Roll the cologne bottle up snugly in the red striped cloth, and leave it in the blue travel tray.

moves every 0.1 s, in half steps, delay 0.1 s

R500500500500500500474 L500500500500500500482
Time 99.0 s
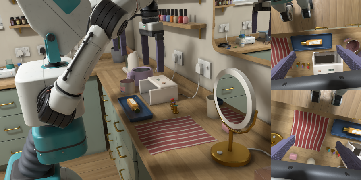C519 R515566493500600500467500594128e484512426 L479561560500600500467500595128e412515586

R498510490500510500500 L502510500500510498500e506512514
R496524474500526500460 L506524498498526496463e510528530
R494538458500544500460 L512540498496544494500
R490550444500560500460e504508432 L514552496496558492468
R488558436500568500474e518526420 L514558496496566492500
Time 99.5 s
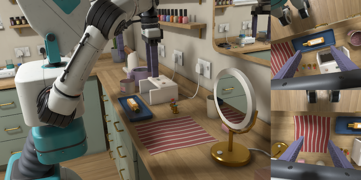C519 R513572486500600500491500600065e483512420 L481567559503600498491503600081e413519591

R490560432500570500479e516530420 L516560494496570492489
R490560434500570502500e514534424 L516562494496570492500
R488560434500572502500e510536426 L516562496496570490500
R488560432500572500500e506540428 L516562496494570490500
R488560432500572500500e506546428 L514560494494570492500
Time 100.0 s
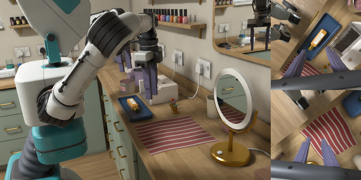C519 R510590466500600500561499580034e486522394 L485586558508599489560504580062e416533601

R488560434500570502500e504550432 L514560494496570492500
R488560434498570502500e500554434 L514560494496570490500
R490566440498564500500e504562440 L512568496496562490500
R492574450498554500500e506562450 L510580498496548492500
R494576466500536500500e504548468 L506582498498530496500
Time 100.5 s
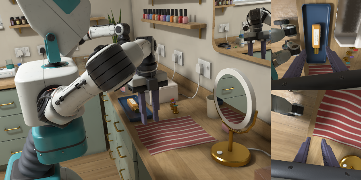C519 R507606451500600500594500535034e487535380 L489602556506598481593501536062e419542606

R496574486e508534484 L500576500
R498550498e512522498 L498552500
R500522500498500500500 L500522500
hold
hold
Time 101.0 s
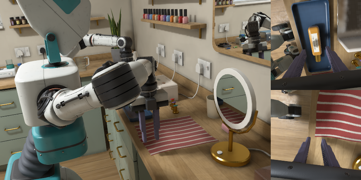C519 R507620448500600500597500524034e489543375 L489616556506598480596500527062e421548608

L500502500
L500520500
L500540500500502500500
L500552500
L500552502
L502544500
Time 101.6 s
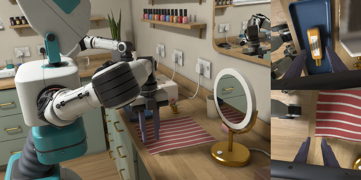C519 R507619448500600500597500524034e489543375 L489625556505598480596500526062e422552609

L500532500e504506500
L500516500
hold
hold
L500500500500500500469
hold
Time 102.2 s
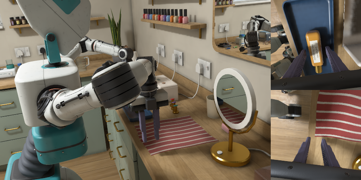C519 R507619448500600500597500524034e489543375 L489630556506598480596500527062e422553609

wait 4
L500500500500500500492
hold
hold
L500472500
L502446496
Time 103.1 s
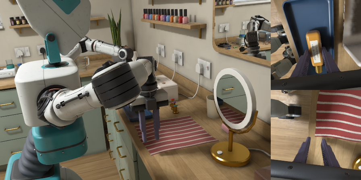C519 R507619448500600500597500524034e489543375 L489630556506598480596500527038e422553609

L516442474
L530454446e544466472
L546474422e570466456
L556492406500502500500e584476446
L558502398e588484438
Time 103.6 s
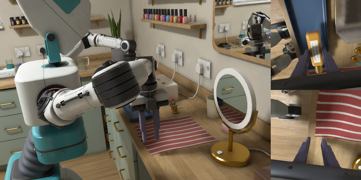C519 R507619448500600500597500524034e489543375 L495619546505598481596500527038e431546603

L558502396e584490432
L558502396498502498500e578494426
L560502396e574498420
L560502396e568502414
L560502396e562508410
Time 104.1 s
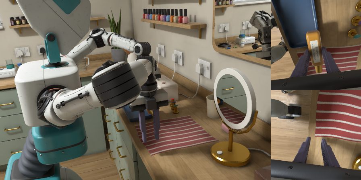C519 R507619448500600500597500524034e489543375 L512620515504598480597501525038e458543577

L560502398e558514404
L558506402500502498500e550520402
L546524422e536526422
L532542448e524530450
L518548478e514528480
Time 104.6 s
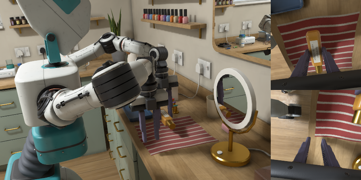C519 R507619448500600500597500524034e489543375 L526624489504598480597501523038e470550554

L506544496e508522496
L502526502
L500508502
hold
hold
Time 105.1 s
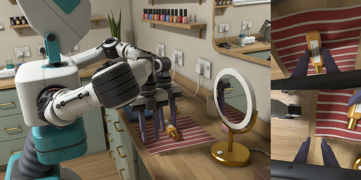C519 R507619448500600500597500524034e489543375 L527631488505598480597500524038e471553553

L500500500500500500519
hold
hold
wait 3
L498488508
L494462522502500500500
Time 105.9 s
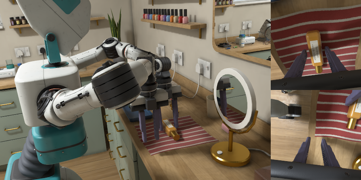C519 R507619448500600500597500524034e489543375 L527631488505598480597500524057e471552554

R498504504 L476450532506500502494
R496512512 L446458536510500502500e472450532
R494520520 L416474536514500504486e466444536
R494526524 L394492532518500506500e464448532
R494530524 L388508528518500506494e468458522
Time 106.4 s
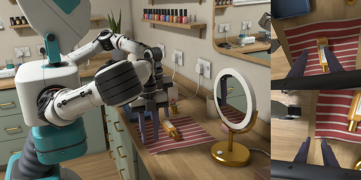C519 R506623451500600500597500524034e492542379 L513621497504599488597499524043e463540562

R494534520 L394520526518500506500e474466514
R496534516 L420532520514500506500e488484506
R498530508e514516506 L460550510e506506498
R500520502 L488550502
R500508500 L498526500
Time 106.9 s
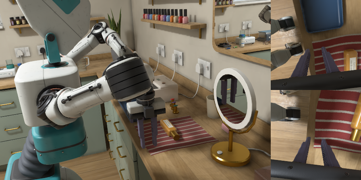C519 R505631455500600499597500524034e495544383 L494628502501600500597499524037e460536564

L498506500500500502497
hold
hold
hold
hold
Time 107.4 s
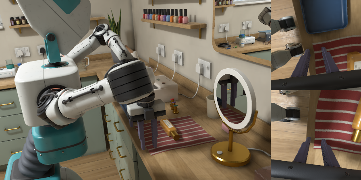C519 R505632455500600500597500524034e496544383 L493632502500600500597500524037e461537564

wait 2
R500502500 L500502500
R500506500 L500506500
R498510500 L498510500
R498512500 L498510500
R500510500 L500510500
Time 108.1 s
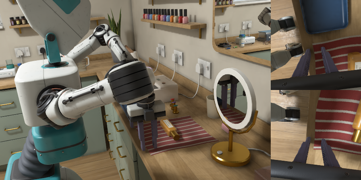C519 R504633455500600500597500524034e496545383 L493633502500600500597500524034e462538564

R500508500 L500510500
R500508500 L500510500
R500510500 L500510500
R500500500 L500500500
hold
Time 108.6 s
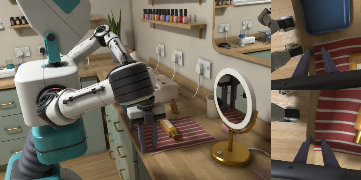C519 R504635455501600500597499524034e497546384 L493635502500600500597500524033e462539564

hold
hold
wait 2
R500502500500500502496 L502502500500500500497
R502504500500500502488 L502506500500500500489
R504506500 L504506502
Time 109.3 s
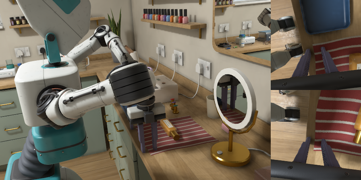C519 R505635455500600500597500524034e497546384 L493635502500600500597500524032e462539564

R506506502500502500481 L504506502500502500492
R506506502 L506506504
R508506502500500500493 L508506504500500502493
R510506502 L510506504
R510506500500500502495 L508506502500500500495
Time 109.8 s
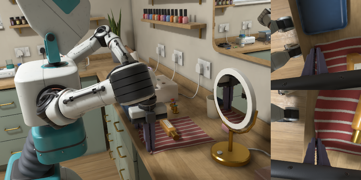C519 R506635456500600500597500523005e497546384 L495635502500600500597500523005e463540564

R510506500 L508506502
R508506500500500500500 L508506502
R506506502 L506506502
L504506502
hold
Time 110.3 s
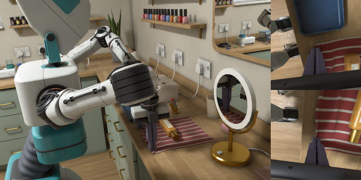C519 R508635456500600500597500523002e497546384 L497635502500600500597500523002e463540564

hold
hold
hold
R512486502500500498500 L514484504
R526464506500500496500 L526462508502500496500
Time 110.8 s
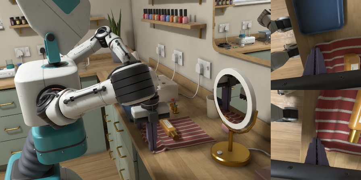C519 R508635456500600500597500523002e497546384 L497635502500600500597500523002e463540564

R540446510502500492500 L540444510504500492500e488474494
R552440512502500488500 L552438512504500488500e488472490
R566448516504500482500 L564448516504500482500e490478492
R576462520506500478500 L574464520506500478500e494484490
R582486520506500476500 L582486520506500476500e504496486
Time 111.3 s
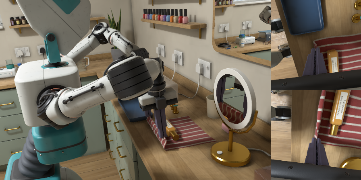C519 R522621459511599503597488523002e496542386 L511621506511599503597488523002e460535562

R582508520506500476500 L584506520506500478500e510508486
R570524518504500480500 L572524520506500480500
R554528514504500484500 L556532516504500484500
R532530508e508506508 L532532508502500488500
R512528504502500494500 L512526502
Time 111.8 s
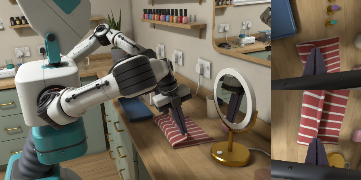C519 R540624464528596507593471522002e499543390 L530625510528596507593471522002e463539560

R504516502 L502516500
R500506500
hold
hold
R502500500500500500512 L502500502500500500512
R506500500500500500520 L506500502500500500520
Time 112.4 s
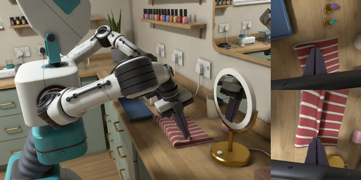C519 R541627464530595507593469522002e499544390 L530627510529595507593470522002e464539560

R510496502 L510498502
R510490504500500500514 L510490502500500500520
R504476504 L500468508
R496466506498500502510 L488450518498500500508e478472520
R482470522498500508500 L466452552494500502500e458470558
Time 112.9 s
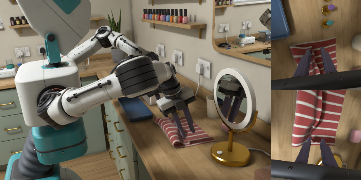C519 R543624465530595507593470522038e499542391 L531623512529595507593470522038e462537562

R470480542496500514510 L444464588490500506508e438480598
R462492556494500520500 L434470608486500508500e424494614
R458498562494500522509 L432470610486500510508e416504610
R458502562494500524500 L432470610488500510500e410512600
R458502560494500522507 L430472610488500510508e406520590
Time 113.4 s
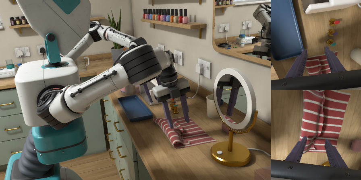C519 R534620478514599503596486523057e504539407 L516613537524597497594477525054e441536590

R464502554496500520500 L430472612488500510500e402528580
R472500542498500516500 L430472612488500510508e404532568
R484500524 L432472612488500510500e406534556
R494500508500500502500 L430472612488500510508e412536544
L430470612488500510500e420538534
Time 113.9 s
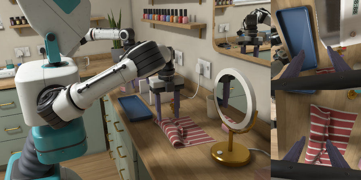C519 R527620489500600500597500523064e506540417 L500605564518597486595486527070e420542606

L432470612488500510508e432532524
L432470610488500508500e442530518
L434472606488500508504e456524512
L444476590490502508500
L458482568494502508500
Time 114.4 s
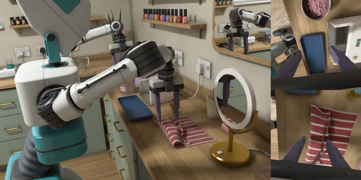C519 R527620489500600500597500523064e506540417 L482597594511596474596496528090e402552612

L478492538498500504500
L492498514
hold
L500500500500500502500
hold
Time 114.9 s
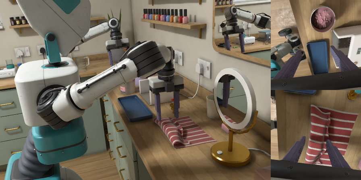C519 R527620489500600500597500523064e506540417 L476595603509595471596500527090e399553613

hold
R502524500500500500496
R502546500500500500494
R502548500
R502536500
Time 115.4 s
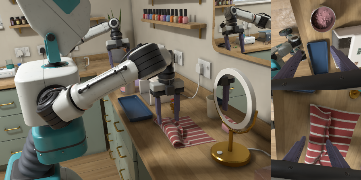C519 R527627489500600500597501523058e508543418 L476595603508595470596501527090e400553613

R502520500
R500508500
hold
R500500500500500500475
hold
hold
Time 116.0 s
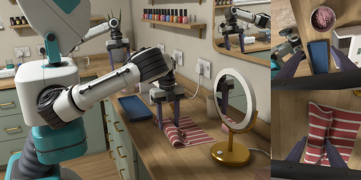C519 R527630489500600500597500523058e509545418 L476595603508595470596501527090e400553613

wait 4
R500500500500500500492
hold
hold
hold
R478500494
R454500488
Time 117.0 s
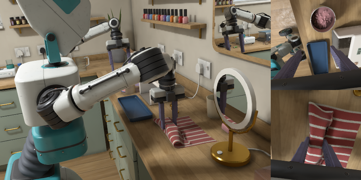C519 R527630489500600500597500523040e509545418 L476595603508595470596501527090e400553613

R434500484
R424500480e488478480
R420500480e486476482
R422500480e488482486
R432500482e490486490
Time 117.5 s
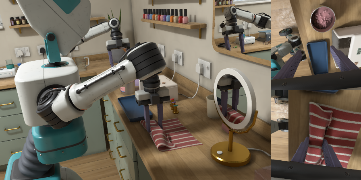C519 R508630484500600500597500523040e505539412 L476595603508595470596501527090e400553613

R448500486498500506500
R476498494492500528500
R500494500486500554500
R512494504484500568500
R516496504482500572500
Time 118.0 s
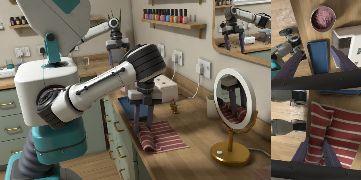C519 R500629482473596493593528522040e509547416 L476595603508595470596500527090e400553613

R516498504482500568500 L500500502
R514500506484500560510
R510502504490498540506 L500500500
R504502502496498518500
hold
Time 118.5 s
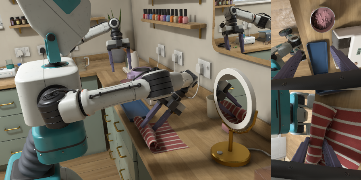C519 R503628483428568483566574516050e514565432 L476595603508595470596501527090e400553613

hold
R508502500
R518496504500500498508
R528494508502500490500
R536498508506500476515
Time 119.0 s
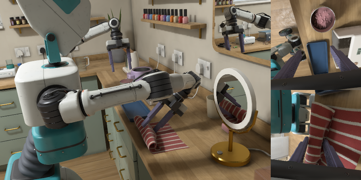C519 R505628483429568483566573516046e514565433 L476595603508595470596501527090e400553613

R528498506510500458500e492438462
R510492502514500444500
R494490498516500438500
R486492496518500436500
R484498496516500438500
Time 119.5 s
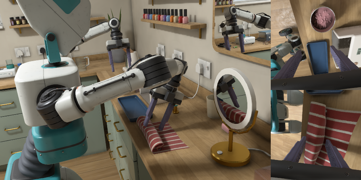C519 R510627484462592490590539522061e510549422 L476595603508595470596501527090e400553613

R488512498512500452500
R492520498508500470468
R498514500504500488500
hold
R498502500
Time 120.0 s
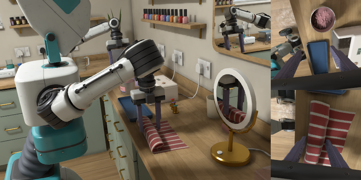C519 R508629484500600500597500523060e505538413 L476595603508595470596501527090e400553613

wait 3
R500500500500500500491
hold
hold
R506498500494500524500
R512496502488500548500
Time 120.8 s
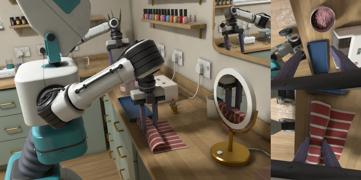C519 R507629484498600499597502523036e506540413 L476595603508595470596500527090e400553613

R516498504484500560500
R516498504484500562500
R514500504484500558500
R514500504486500552510
R508500504490500534506
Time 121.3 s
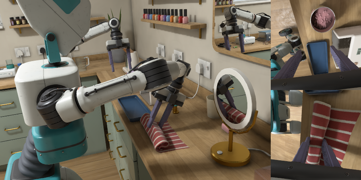C519 R511628485449585488583553519036e512556427 L476595603508595470596500527090e400553613

R502502502496498514500
hold
R502500498500500498500
R508498500
R516494504500500498508
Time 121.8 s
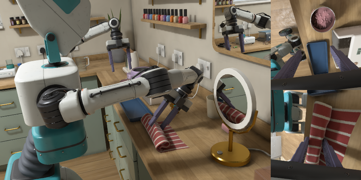C519 R512628485436575485573566518042e513563435 L476595603508595470596501527090e400553613

R526492508502500490500e496484514
R534496510506500476524
R528500506510500462500
R512502502512500452500
R498500498514500444500
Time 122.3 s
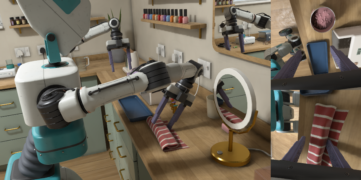C519 R519627487453588488585548520066e512553429 L476595603508595470596501527090e400553613

R486498496516500440500
R482502496514500448500
R488516498510500462500
R494522500506498478467e488478486
R498512500504498492500
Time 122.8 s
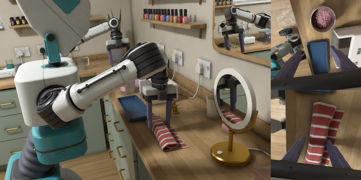C519 R516629486498600499597502523066e506539416 L476595603508595470596501527090e400553613

hold
hold
hold
hold
R498502500500500500492
hold
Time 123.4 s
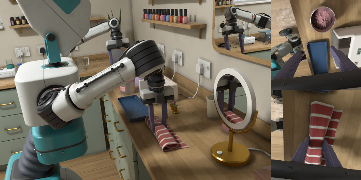C519 R516630486500600500597500524040e506539415 L476595603508595470596501527090e400553613

hold
hold
R480502494
R458502488
R442502484
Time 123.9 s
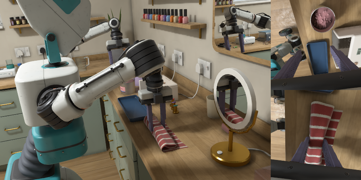C519 R514630485500600500597500524040e505539415 L476595603508595470596501527090e400553613

R434502484
R438502484
R450502486498500506500
R478498494492500528500
R502496500486502554500
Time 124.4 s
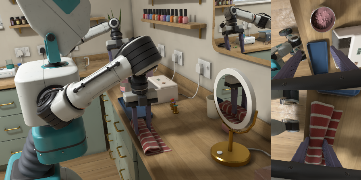C519 R499630482497600499597504524040e503536412 L476595603508595470596500527090e400553613

R512496504482500568500
R514496504482500572500e536576568
R516498504482500568500
R516502504484500560510
R510502504490500540506
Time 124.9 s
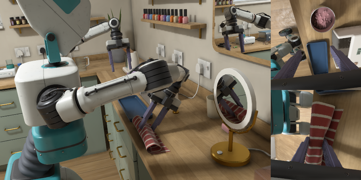C519 R503628483434573484572568517040e513559429 L476595603508595470596500527090e400553613

R502502502496500518500
hold
hold
hold
hold
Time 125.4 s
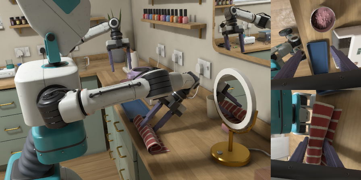C519 R503628483428567483566574516046e514563433 L476595603508595470596501527090e400553613

R508498502
R518496504500500498508
R528496506502500490500
R536498510506500476516
R528496508510500460500
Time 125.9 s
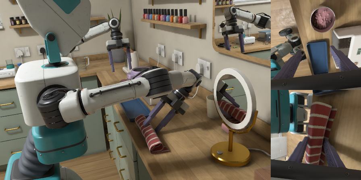C519 R508628484432572484570570516060e513563434 L476595603508595470596501527090e400553613

R510494502514500446500e484416436
R494492498516498438500e474408420
R486492496518500434500e466414422
R484496496516500438500
R486512496512500452500
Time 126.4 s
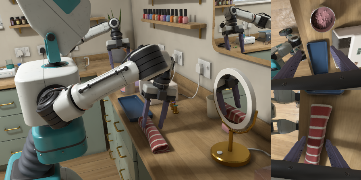C519 R509626484480598495595520523062e508543418 L476595603508595470596501527090e400553613

R492522498508500470467
R498516500504500488500
hold
hold
hold
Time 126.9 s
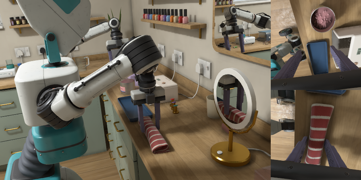C519 R508629484500600500597500523036e504536414 L476595603508595470596501527090e400553613

hold
hold
R498500498500500500492
hold
R500500500
hold
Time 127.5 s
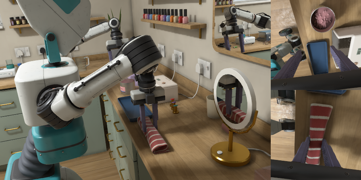C519 R507629484500600500597500523036e504536413 L476595603508595470596501527090e400553613

R502500500498500508500
R506498502492500528500
R512496504488500548500
R514498504486500558500
R516498504484500562500
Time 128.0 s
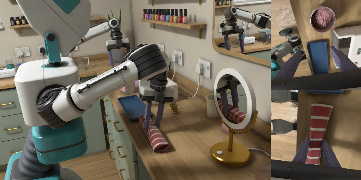C519 R509628484468595493592533522036e509546420 L476595603508595470596500527090e400553613

R516500504484498558500
R514502504486498550510
R508504502492500530506
hold
R498502500500500500500
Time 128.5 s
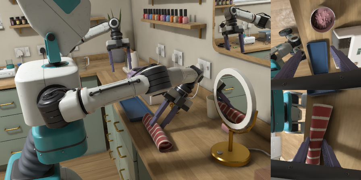C519 R512628485436575485573566517036e513561435 L476595603508595470596500527090e400553613

R500502500
R508498502
R518494504500500498508
R528494508502500488500
R534496510506500474524e494464490
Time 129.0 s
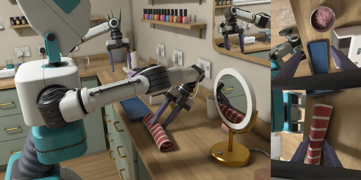C519 R515627486437576485574565518042e513562437 L476595603508595470596501527090e400553613

R526500504514502462500
R512502496522506454500
R500502492532508452500
R490498490538508454500
R484498490540506458500
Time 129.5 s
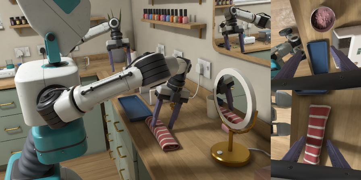C519 R519627485471596504594527522066e510548419 L476595603508595470596501527090e400553613

R488510492536502468500
R492522494528500480467e478510426
R496518498516500492500e488508462
R498504500
hold
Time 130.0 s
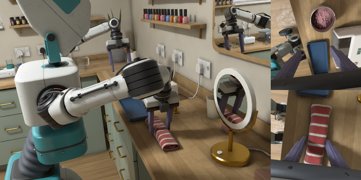C519 R517630484493596529597500523041e503546394 L476595603508595470596501527090e400553613

hold
hold
hold
R500502500500500500490
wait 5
R500470500
R498440502
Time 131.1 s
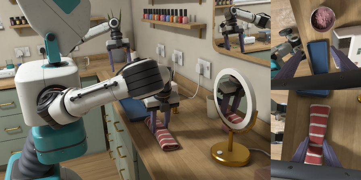C519 R517630484493596528597500523041e503547394 L476595603508595470596501527090e400553613

R496420518
R490420538
R480448574e506462566
R470482604500498500500e514468598
R466498618e514478612
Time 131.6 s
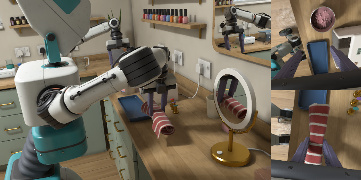C519 R514613492493596528597501523041e502539401 L476595603508595470596501527090e400553613

R466500620502498500500e508488612
R466500620
R466500620
R466500620502498498500
R466498620
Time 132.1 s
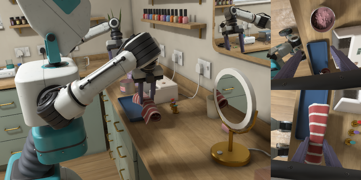C519 R504613528492596527597501525041e503537439 L476595603508595470596501527090e400553613

R466500618
R470502612e464520604
R480518580502498500500e472522576
R492530544
R502524516
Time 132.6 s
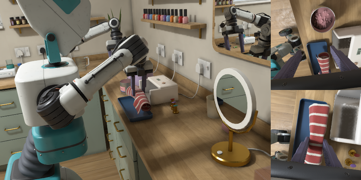C519 R496616555491596527596501527041e496543463 L476595604508595470596500527090e400553613

hold
hold
hold
hold
hold
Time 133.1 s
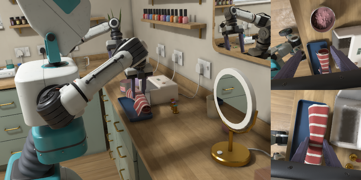C519 R497618556492596528596501527041e497543463 L476595603508595470596501527090e400553613

hold
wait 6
R494510498
R486522494
R474524492
R466520490
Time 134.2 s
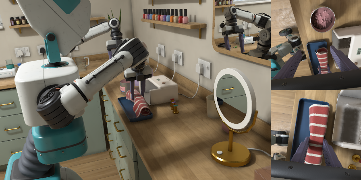C519 R495621556492596528596501527041e497544463 L476595603508595470596501527090e400553613

R464518488
R468518490
R478520494
R488520496
R496516498
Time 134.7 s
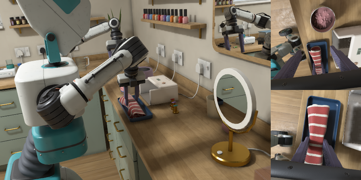C519 R487627554492596528596500527041e497542462 L476595603508595470596501527090e400553613

R498512498
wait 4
R500498500
hold
hold
R500500500
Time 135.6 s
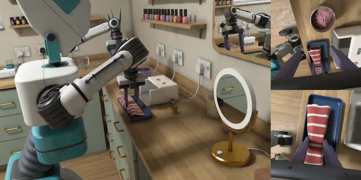C519 R487629553492596528596501527041e497543462 L476595603508595470596501527090e400553613

R500500500500500500516
hold
hold
hold
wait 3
R502484498
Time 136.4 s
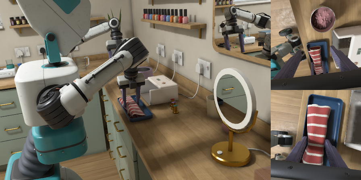C519 R487629553492596528596501527057e497543463 L476595603508595470596501527090e400553613

R502464494
R504442488
R506426482500500500503
R510426466
R516432448500500500506
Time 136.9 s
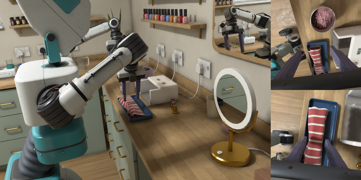C519 R487617551492596528596500527057e497538458 L476595603508595470596501527090e400553613

R518438436
R518444434
R516454444
R514464456e498480456
R506478474e496486476
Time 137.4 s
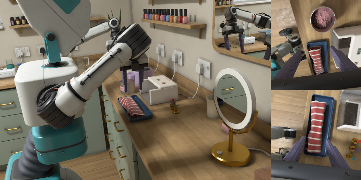C519 R492600534492596528596500527063e499529439 L476595603508595470596501527090e400553613

R502492490
hold
hold
hold
hold
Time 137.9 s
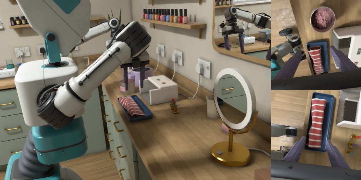C519 R493598532492596528596500527063e498529438 L476595603508595470596501527090e400553613

hold
hold
hold
hold
hold
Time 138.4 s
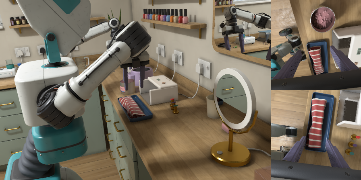C519 R493598532492596528596500527063e498529438 L476595603508595470596501527090e400553613

hold
hold
hold
hold
hold
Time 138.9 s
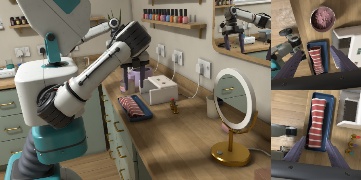C519 R493598532492596528596500527063e498529438 L476595603508595470596501527090e400553613

done
